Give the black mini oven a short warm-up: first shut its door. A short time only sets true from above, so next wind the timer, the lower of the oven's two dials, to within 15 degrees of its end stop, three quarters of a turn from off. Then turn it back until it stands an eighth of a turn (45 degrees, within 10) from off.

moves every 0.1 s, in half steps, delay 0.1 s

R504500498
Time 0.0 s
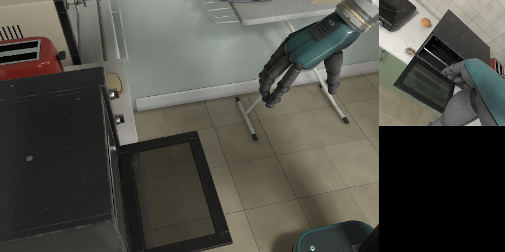C548 R548609364501600500403501478096t515488623i521606624m504606625r487607622l472604602e565587448

hold
Ri501500500r500489501l500498501
Ri502500500m501500500r500458494l502476507
Rm502500500r502437467l506446496
Rm502500500r503452448l507440467
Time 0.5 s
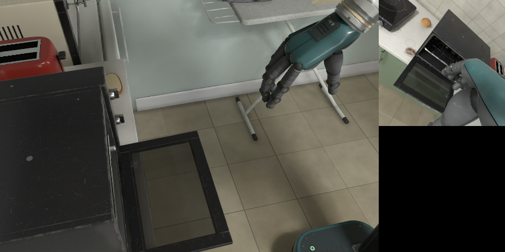C548 R548609364501600500403501478096t515488623i523605624m505606625r487574619l473587608e565587448

Ri501500500l505464455
Rl501491467
Rl500501486
Rr500500498l500501496
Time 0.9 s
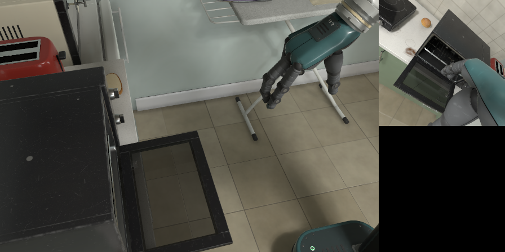C548 R548609364501600500403501478096t515488623i524605624m506606625r490540571l479538564e565587448

Rr500501496l500501497
R504506498r500500498e499510502
R504516498r500500498e499518502
R502526497e502528501
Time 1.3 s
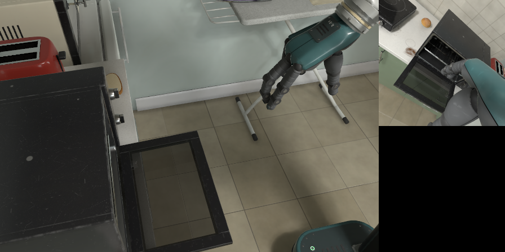C548 R548610364501600500403501477096t515488623i524605624m506606625r490540568l478539560e565587448

R501532498e502534501
R503538500e502542501
R504544498e499546502
R504552498e498550503
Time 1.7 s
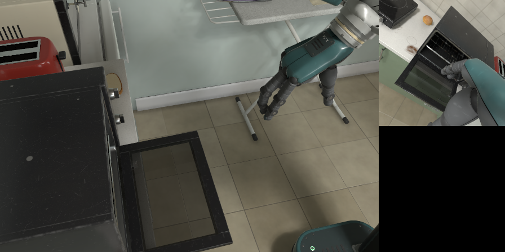C548 R548617364501600500403501478096t515488623i524605624m506606625r490540567l478539560e565594448

R502548497e499546502
R504546498e500546503
R504544498e500546503
R504544498e499546502
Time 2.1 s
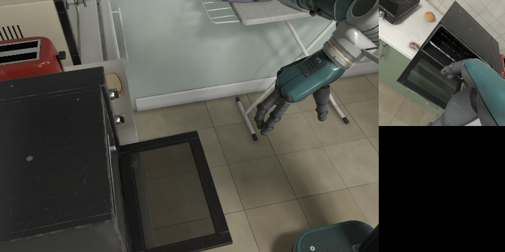C548 R548627364501600500403501477096t515488623i524605624m506606625r490540567l478539560e565603449

R503538500e499542502
R504536498e500538503
R504536498e502538501
R504540498e502544501
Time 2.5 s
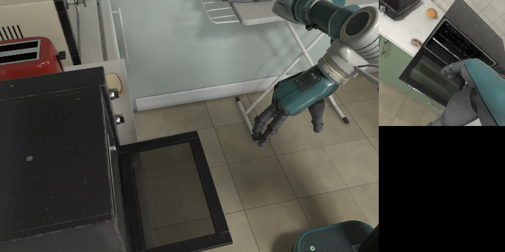C548 R548636364501600500403501477096t515488623i524605624m506606625r490540567l478539560e565612449

R501544498e500548500
R501544498e500548500
R502544497e499548502
R504542498e499544502
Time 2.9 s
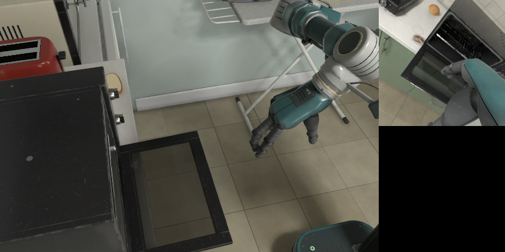C548 R548643364501600500403501478096t515488623i524605624m506606625r490540567l478539560e565621449

R504538498e500540503
R503540500e500542503
R503538500e502542501
R503546500e499548502
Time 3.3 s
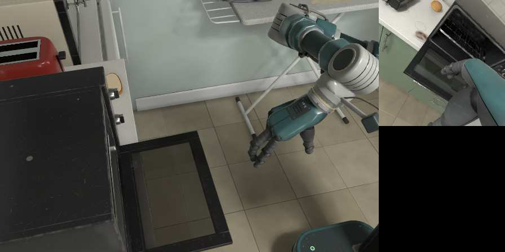C548 R548653364501600500403501477096t515488623i524605624m506606625r490540567l478539560e565629449

R502540497e500544500
R502542497e500544500
R504542498e502544501
R504546498e499548502
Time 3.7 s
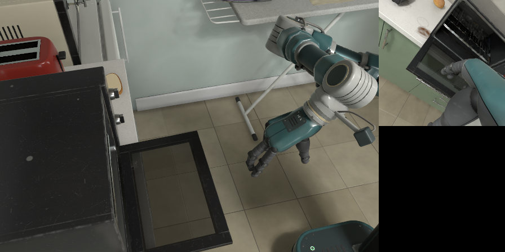C548 R548662364501600500403501478096t515488623i524605624m506606625r490540567l478539560e565638449

R503540500e499544502
R501536498e500538500
R504536498e502538501
R504540498e502544501
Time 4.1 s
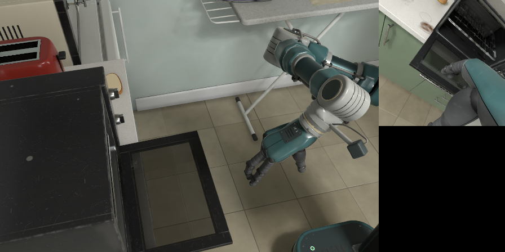C548 R548670364501600500403501478096t515488623i524605624m506606625r490540567l478539560e565647449

R504548498e499550502
R501544498e499546502
R501540498e499542502
R501534498e502538501
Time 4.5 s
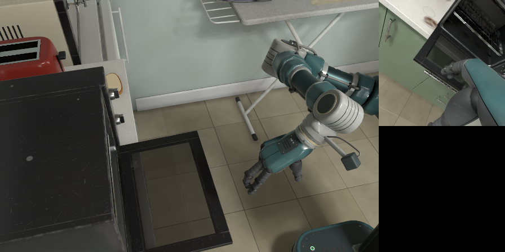C548 R548679364501600500403501477096t515488623i524605624m506606625r490540567l478539560e565656449

R504534498e502540501
R504532498e501540498
R503528500e500536500
R501520498e500526500
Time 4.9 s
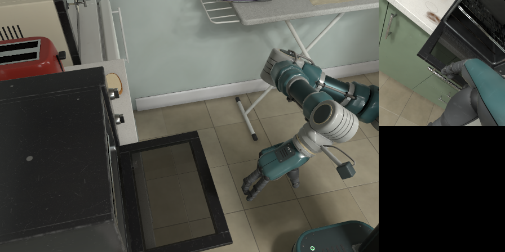C548 R548686364501600500403501478096t515488623i524605624m506606625r490540567l478539560e565664448

R501512498
hold
hold
hold
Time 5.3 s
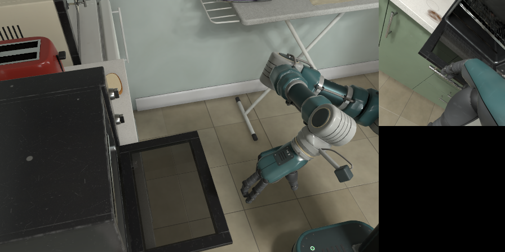C548 R548688364501600500403501477096t515488623i524605624m506606625r490540567l478539560e565667448

hold
R503500500500502500500
R504504501500508503500e505490504
R502508504498516506500e511476508
R503512510496524509500e517466515
R500516517494534511500e521456518
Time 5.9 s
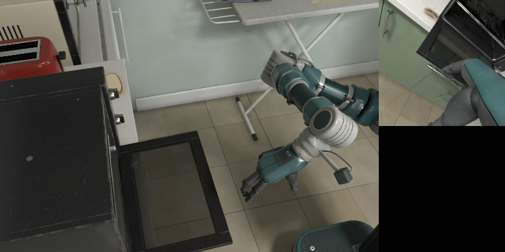C548 R548689365499600499401499483096t515488623i524605624m506606625r490540567l478539560e566664449

R497520528492542514500e527450520
R492522538488546516500e534446525
R489524549485548517500e540442530
R487522558483550517500e544442528
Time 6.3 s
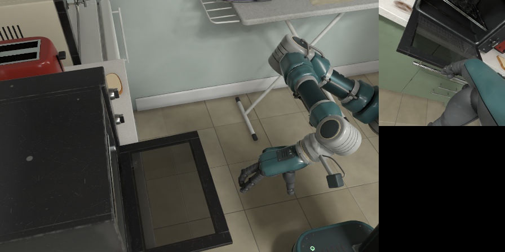C548 R547694370489599495401490511096t515488623i524605624m506606625r490540567l478539560e572654453

R488520563483550517500e545448526
R490516564483546517500e544456525
R492512561484540515500e539464524
R494508552486534512500e533472519
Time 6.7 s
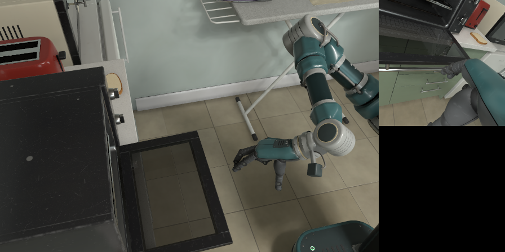C548 R543697381476597489411483542096t515488623i524605624m506606625r490540567l478539560e581643459

R497506538491524508500e523480512
R500504520495514504500e512490507
hold
hold
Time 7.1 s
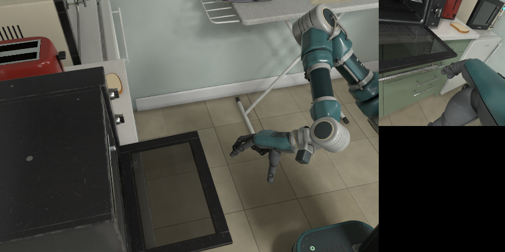C548 R541699391466593486424481562096t515488623i524605624m506606625r490540567l478539560e586639461

R501498498502500501500
hold
R500504500498502503500t500503501i500494501m500497500
R489522504487510508500t500509501i500488501m500491500
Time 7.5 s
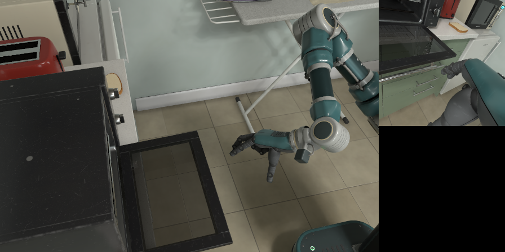C548 R541699392466593487424481562096t515488623i524605624m506606625r490540567l478539560e586639461

R480540510476518512500t500512501i500486500m500488500
R473550513471520516500t500512500i500489500m500488500
R474550511470522517500t500511500i500488500m500488500
R474550511471522519500t500512500i500487500m500488500
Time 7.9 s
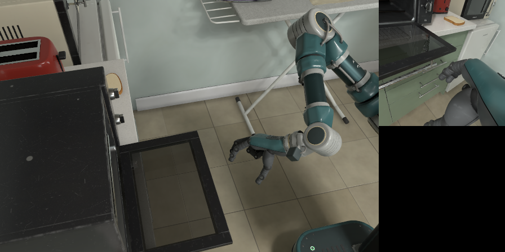C548 R537706393457588478432485572076t515500624i524590625m506594625r490540567l478539560e583644463

R474548511473522517500t500514500i500494500m500488500
R474550511471522516500t500510500i500495500m500495500
R473550510470522517500t500503500m500495500e477542501
R473550510470522517500t500499500i500499500m500499500e478542499
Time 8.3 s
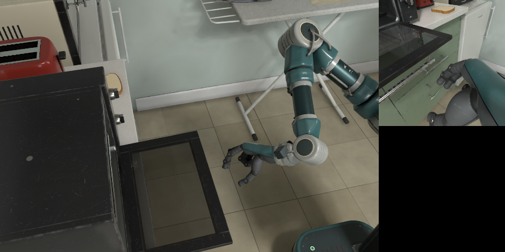C548 R532714395445578470444492583051t515514624i524579625m506580625r490540567l478539560e578653464

R473550510470522517500t500509499i500495500m500493499r500500498l501500499
R474550511471522516500t500502500i500499500m500498500r500500499l501500500
R474550511473522517500t500508499i500496499m500495499r500500499l500500499
R473550510473522517500t500497500i500502500m500501500r500500501l500500501
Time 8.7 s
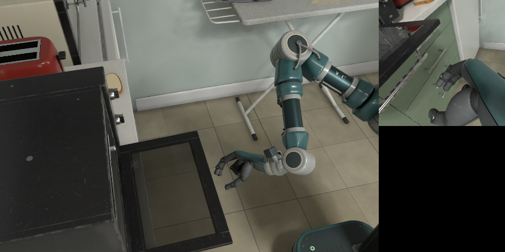C548 R524726397430562464460507591039t515521624i524574625m506575625r490540566l479539559e573662463

R470550507473522517500
R465546504474520515500
R455538497478516513500
R439526485484510508500
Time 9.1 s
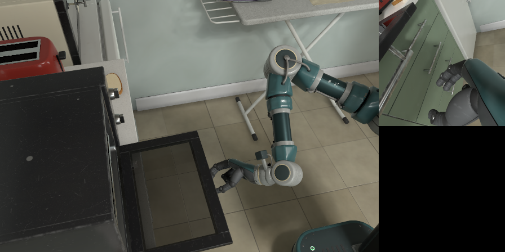C548 R517736399418546466473522594043t515518624i524576625m506576625r490540566l479539560e569673461

R429510478491506506500e484514468
R432484477492506504500e489498472
R444458481492506504500e496486482
R463432490492506504500e504476498
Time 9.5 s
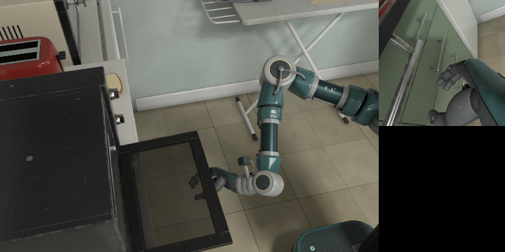C548 R503738396414539467477529593043t515518624i524576625m506576625r490540567l479539560e565676456

R476414499491508506500e510470510
R482406507487510508500e514466515
R481402506483510510500e515466513
R471402506481512509500
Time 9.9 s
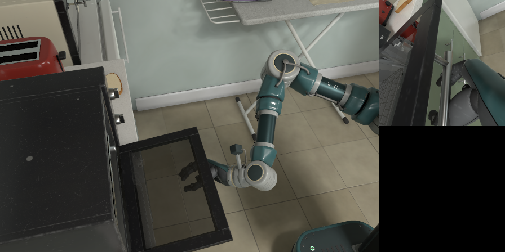C548 R497725395411534469481534592044t514518624i524576625m506576625r490540567l479539560e567670457

R465406507480514510500
R464410506479516512500t501500501
R459414505479516512500
R453418503479516512500
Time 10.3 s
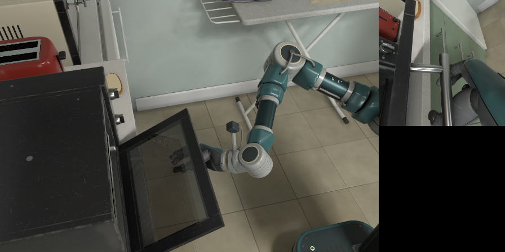C548 R490703397406522474487546588044t515517624i524576625m506576625r490540567l479539560e569665457

R449424502479516512500
R446432500479514512500
R443440500479514512500
R441450499480514510500t501499500e489492457
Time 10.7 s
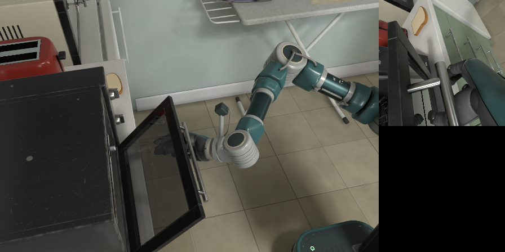C548 R480689398402512482492557582044t515517625i524576625m506576625r490540567l479539560e568663453

R442458497481512509500e487496453
R446466495484510508500
R452478494490508507500t502498499
R459484492494504505500
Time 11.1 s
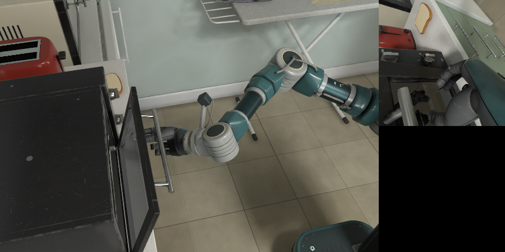C548 R466678398400503491495568573043t515518625i524576625m506576625r490540567l479539560e566662444

R469490492
R484494495
R497498498500500500500t499501500
hold
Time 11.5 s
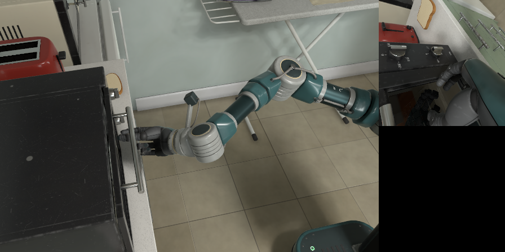C548 R458676397400500493495570571045t516516624i524576625m506576625r490540567l479539560e564663438

Rt499501501
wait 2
R504498498
R507496498
hold
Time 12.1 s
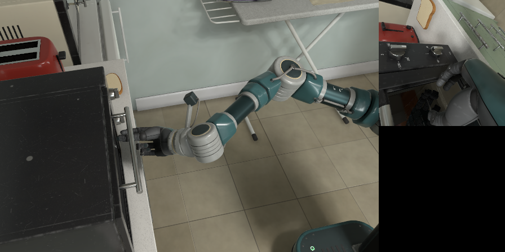C548 R459676397400500493495570571044t515517625i524576625m506576625r490540567l479539560e564663438

hold
hold
R501498498
R497498498
R494500495
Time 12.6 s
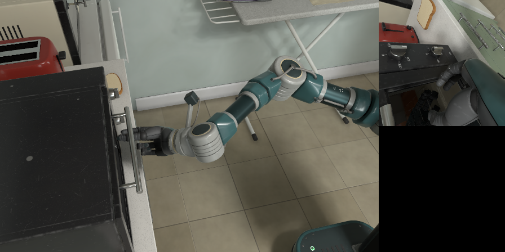C548 R459676397400500493495570571044t515517625i524576625m506576625r490540567l479539560e564663438

R492500494
R491498496
R491498496
R491498496
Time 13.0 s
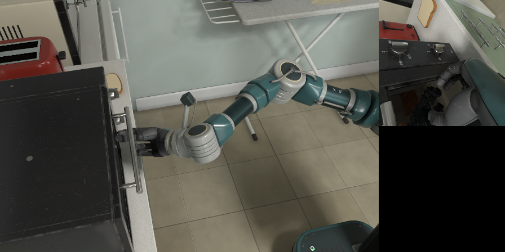C548 R456676396400500493495570571044t515517625i524576625m506576625r490540567l479539560e564664435

R503500500
Rt500498500
hold
hold
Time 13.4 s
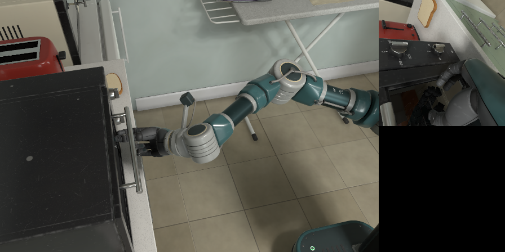C548 R456676396400500493495570571044t515518625i524576625m506576625r490540567l479539560e564664435

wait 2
R534506515502500501500
R562516533504500501500
R560524557510496503500
R534528565516492505500
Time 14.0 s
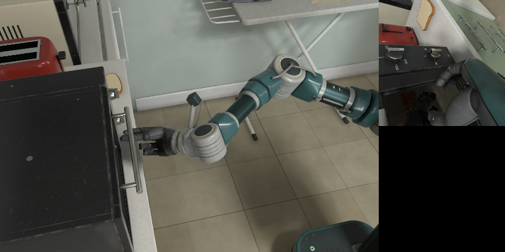C548 R462678399400500492495569572044t515517624i524576625m506576625r490540567l479539560e565663443

R507536575524490505500
R492540581528488503500
R484540583530486503500
R479536576529486504500
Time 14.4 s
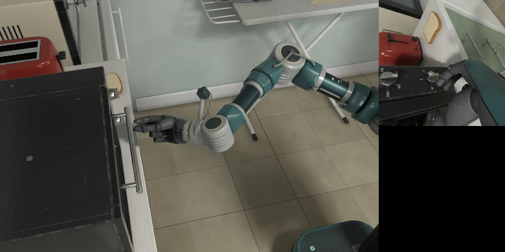C548 R465685414401499486488558581044t515517624i524576625m506576625r490540567l479539560e569666459

R471528556524490505500
R466518532515494503500e499508502
R476508512509496502500e496500492
Re498500496
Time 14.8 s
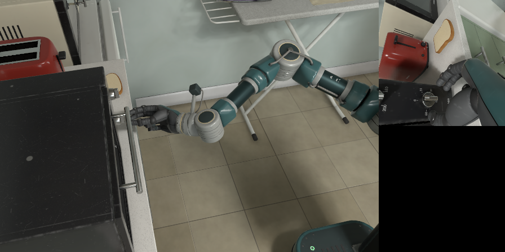C548 R459691426402500478480543588044t515517624i524576625m506576625r490540567l479539560e571670465

hold
hold
R497494498498502499500
R488490496
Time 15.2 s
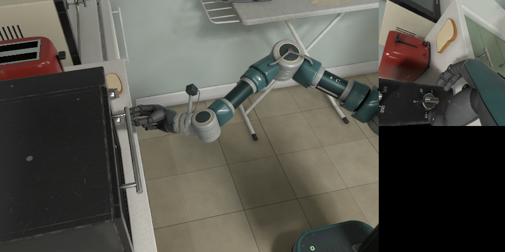C548 R458691427403500477479542588044t515517624i524576625m506576625r490540567l479539560e571669465

R482492494
R480496493
R482498494
R484498495t500503500i500497500m500498500
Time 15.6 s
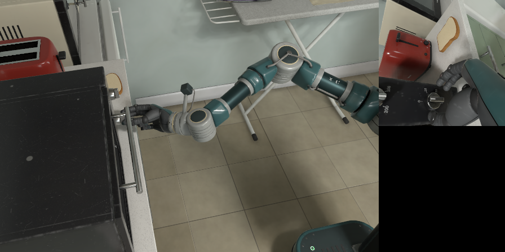C548 R454690426403500478480543588044t515517624i524576625m506576625r490540567l479539560e569670462

R488498496t500509500i500492500m500492500
R492498497t500512500i500488500m500489500
Rt500512500i500488500m500489500
Rt501502499i500500499m500501500r500500499l500500499
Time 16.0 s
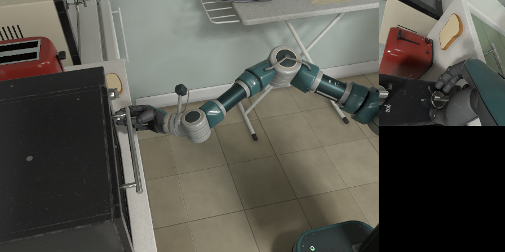C548 R451690425403500478480542588030t515524625i524568626m506568625r490540567l479539560e568670459

Rt501508497i499499498m500501498r500500498l500500498
Rt502518494i499495497m500496497r500500497l500500497
Rt502522493i499492498m500493497r500500497l501500497
Rr500500497
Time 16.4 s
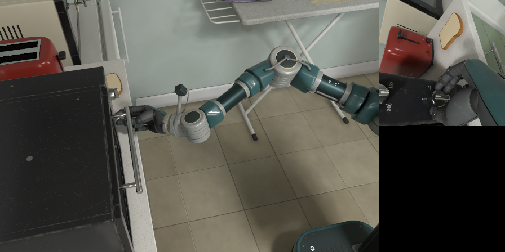C548 R451690425403500477480542588025t515526624i523566624m506566623r490540565l479539558e568670459

R502500501496500499500t502522494i498489498m500492498r500500497l501501498
R503498500484500495500i498489497r500500497l500500498
R501498498468500493500t502522493r500500497l500500498
R501498498445500487500r500500497l500500498
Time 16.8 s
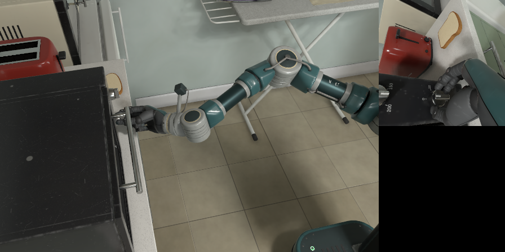C548 R451690425403500477480547586023t515527624i523565625m506565624r490540561l479540555e568670459

R501498498427500484500
R500498500419500482500i499490497r500501498l500501498
R501500498417498481500
R501500498417498481500
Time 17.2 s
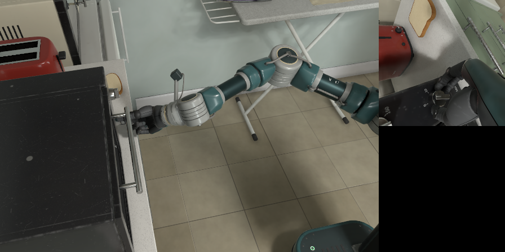C548 R451690425402500478488582556023t513527624i523565625m506565624r491540558l479540553e569672462

R501500498419498482500t505522493r499501499l500501499e504518518
R501498498432500485500
R501498498451500489500
R501498498474498495500t505522493m499491497r500502499
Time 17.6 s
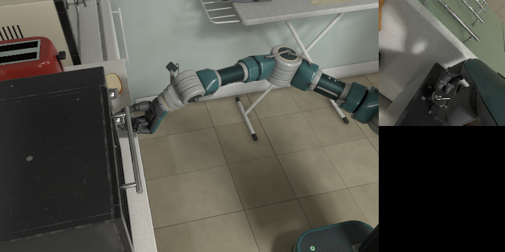C548 R451690425403501478500600505023t513527624i524565625m506565624r490541557l478541551e570675466

hold
hold
R501498498500500500500
R501498498498500499500
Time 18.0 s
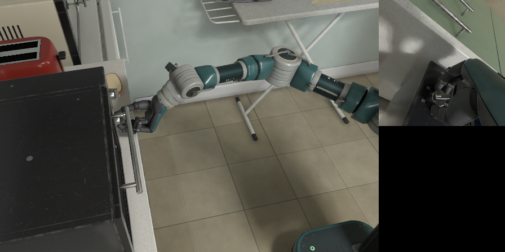C548 R450690425403500477502600493023t514527624i524565625m506565624r490543556l478542551e570677467

R501498498485500497500
R501496498466500492500
R501496498441500486500
R501496498423500483500
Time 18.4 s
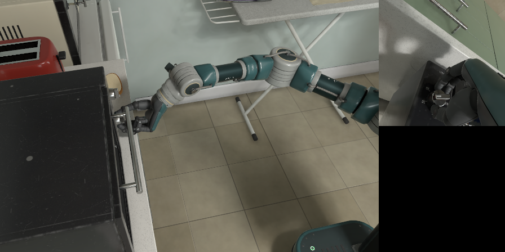C548 R451690425403501477505598482023t514527624i524565625m506565624r490543556l478542551e570678467

R501496498411500482500
R501496498410500481500
R501496498410500481500
R501496498410500481500
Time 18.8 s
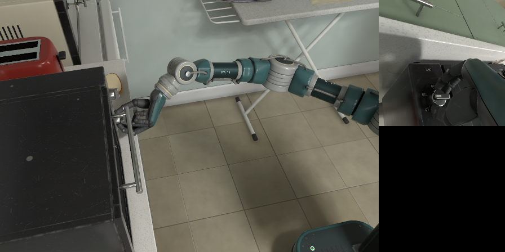C548 R450690425403501477516576437023t514528624i524565625m506565624r490543556l478542551e570686469

R502496501409500482500
R502496501409500482500
R502496501408500480500
R502496501413500480500
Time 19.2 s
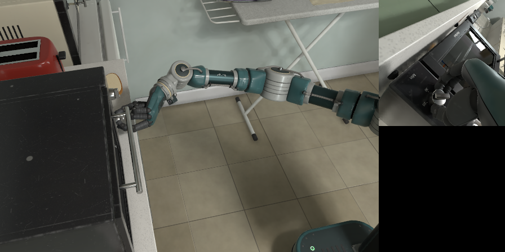C548 R450690425403501477523514404023t515528624i524566625m506565624r490543556l478542551e571698469

R500496500429500485500
R503496500449500492500
R503496500471500496500t504521494i498488497m500491496
hold
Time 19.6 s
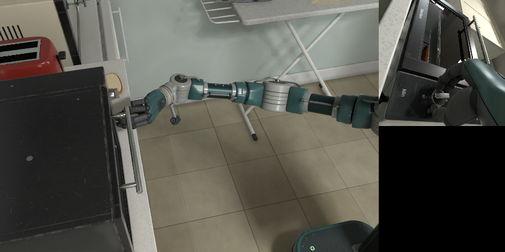C548 R450690425403501476522463410023t515528624i524566625m506565624r490543556l478542551e571708466

hold
R501496498
hold
hold
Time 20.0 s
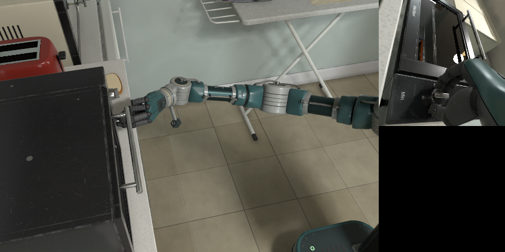C548 R450690425403500476522458412023t517528624i524566625m506565624r490543556l478542551e571710466

R501498498485502497500t501520493i498487495
R501500498466500492500
R501500498444500488500
R503500500429500485500
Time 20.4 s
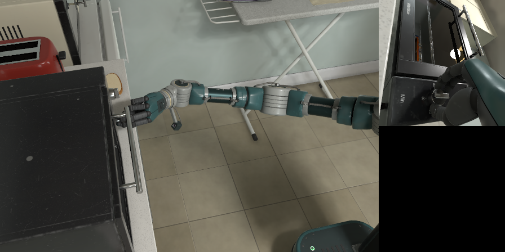C548 R450690425403500476521452415023t516528624i524566625m506565624r490543556l478542551e571712465

R503500500421500482500
R503500500421500482500
R503500500421500482500
R503498500420500483500
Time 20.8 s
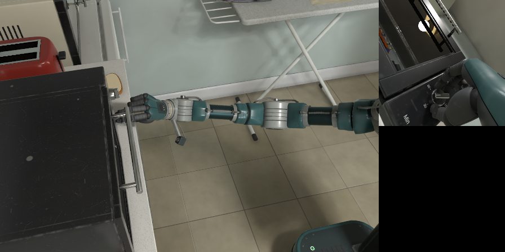C548 R450690425403500476511412454023t516528624i524566625m506565624r490543556l478542551e573725458

R503498500420500483500
R503498500423502483500
R503500500436502485500
R502500501453500490500
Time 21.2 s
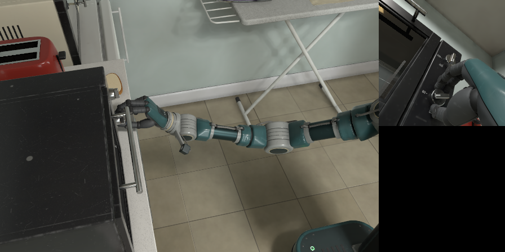C548 R450691425403500476498400508023t516528624i524566624m506564624r490543556l478542551e575737443

R502500501475500494500
hold
hold
hold
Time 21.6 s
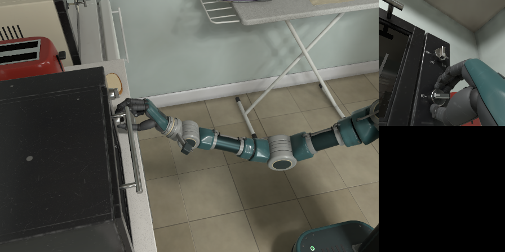C548 R450691425403500476493405530023t516528624i524566624m506564624r490543556l478542551e576740433

R501498498516502505500
R502498497536502509500t500520494i497487497
R502496497561500515500
R501496498580500519500
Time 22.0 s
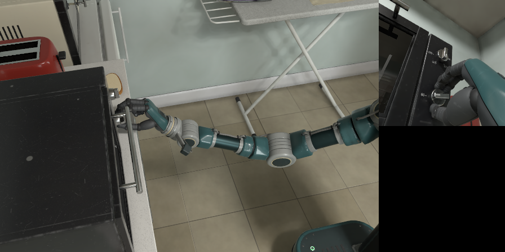C548 R450691425403500477495403524023t516528624i524566625m506564624r490543556l478542551e575739437

R503496500589500521500
R503498500592500520500
R501498498593500519500
R503498500593500519500
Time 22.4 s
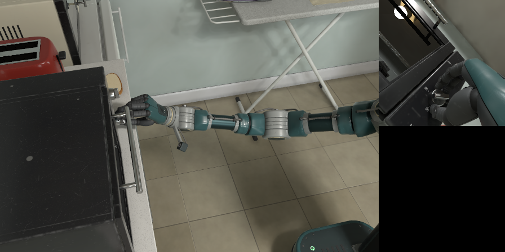C548 R450690425403499477510407464023t516527624i523566625m505564624r490543556l478542551e573728456

R502498501593498519500
R502498501592498520500
R503498500592500520500
R501498498592500520500
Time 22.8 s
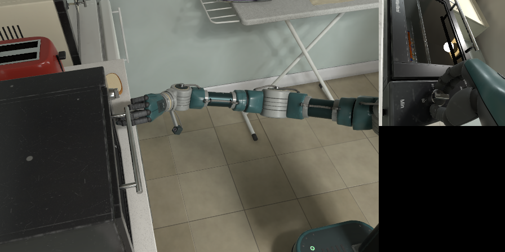C548 R450690425403499476521449417023t516527624i523566625m505564624r490543556l478542551e571712465

R501498498593500519500
R503498500593500519500t499521494
R502500501593502522500
R502500501592500520500
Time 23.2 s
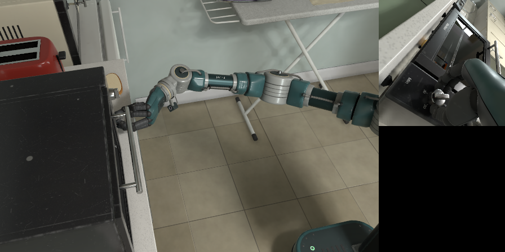C548 R450690425403500476524512404023t516527624i523566625m505564624r490543556l478542551e570698469

R502498501592500520500
R501498498593502519500
R501498498592502520500
R501498498592502520500
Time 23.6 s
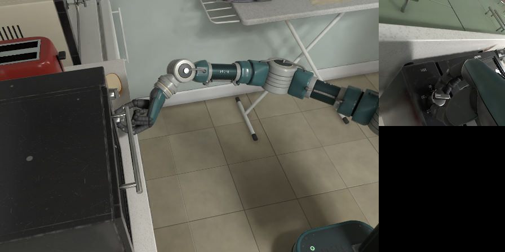C548 R450690425403500476517570430023t515527624i523566625m505564624r490543556l478542551e571686469

R500498500592500520500
R502498501590502519500
R502498501573502516500e499462484
R500498500551502512500
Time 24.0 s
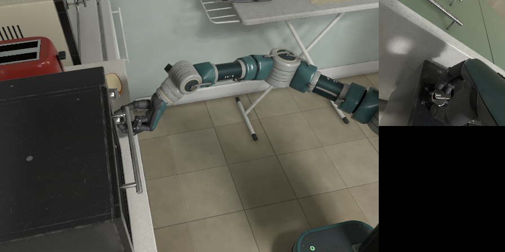C548 R451690425403501476506597477023t515527624i523566625m505564624r490543556l478542551e571677467

R500498500528500506500
hold
hold
hold
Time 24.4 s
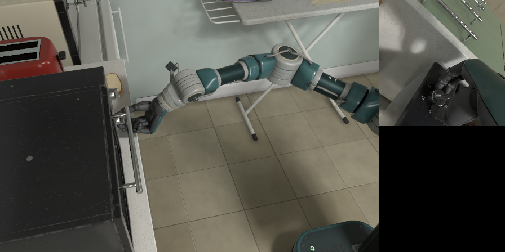C548 R451690425403501477499600508023t514528624i523566625m505565624r490543556l478542551e571674466

R500498500515502503500
R500498500527502507500
R501498498533500509500
R500498500531500508500
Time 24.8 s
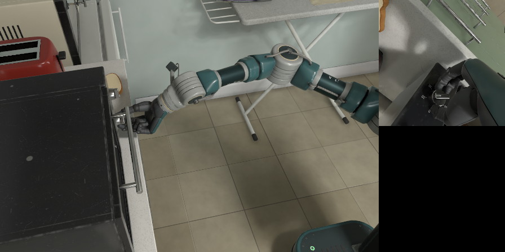C548 R451690425403501477497599517023t514528624i523566625m505565624r490543556l478542551e570673465

R500498500521500505500
R500498500510500503500
hold
hold
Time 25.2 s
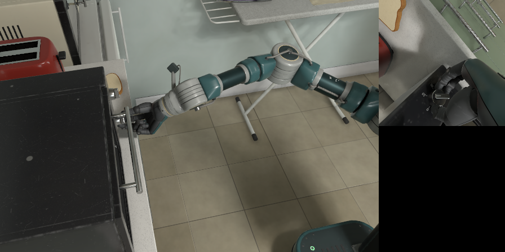C548 R451690425403501477493595530023t514528624i523566625m505565624r490543556l478542551e570672464

hold
R504498501t501510497i499493498m500495498
R509498502t500499500i500499500m500499500
R515498503i500501500m500501500
R524498505t500499500i500502500m500502500
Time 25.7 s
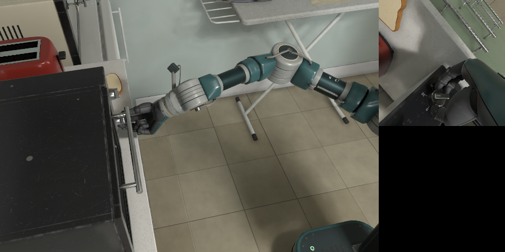C548 R451690425403501477493595531024t514527624i524566625m505565624r490543556l478542551e570672465

R537496510t500498500m500503500
R549498514t500499500i500499500m500500499
R563500516t500494500i500505500m500505500r500499501l500499501
R573500519t500489500i500511500m500512501r500499502
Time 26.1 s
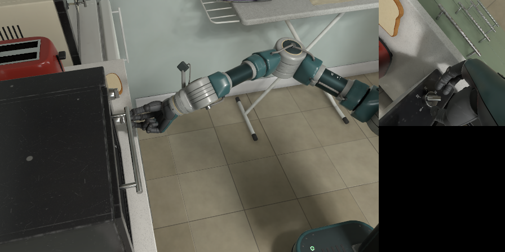C548 R459690426403500477493595531028t514525624i524568625m506567624r490543556l478542551e574672471

R571498515t501485500i500516500m500517501r500498506l501498505
R561500512t501487500i500513500m501513501r500499504l501499504
R535500506
R515500503r500498503l501499503
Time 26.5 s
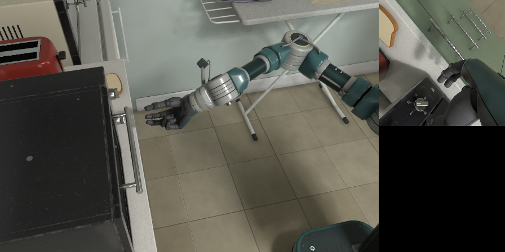C548 R471690430403500477493595531059t515510624i524584626m506584625r490541561l479539555e581673481

Rr500498503
Rr500499503l500499502
Rl500500501
Rr500501501l500500501
Rr500501501
R502498497r500501501l500501501
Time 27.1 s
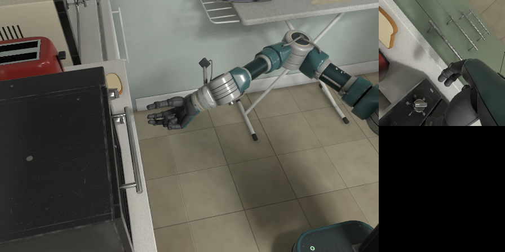C548 R473690430403501477493595531064t515507624i524586626m506586625r490540565l479538559e582673483

hold
hold
R503498500
hold
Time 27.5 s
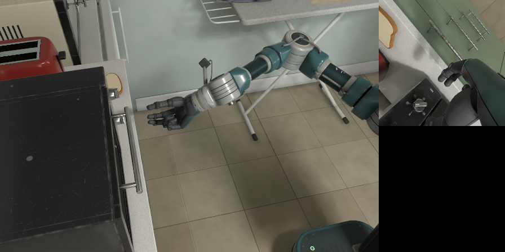C548 R472690430403501477493595531064t515507624i524586626m506586625r490540566l479539559e582673482

hold
hold
hold
hold
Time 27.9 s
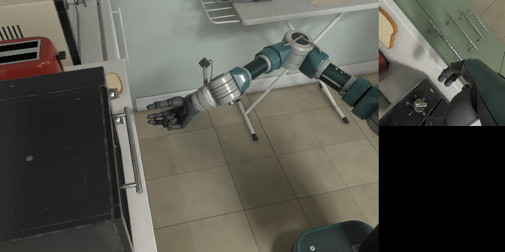C548 R473690430403501477493595531064t515507624i524586626m506586625r490540566l479539560e582673483

done
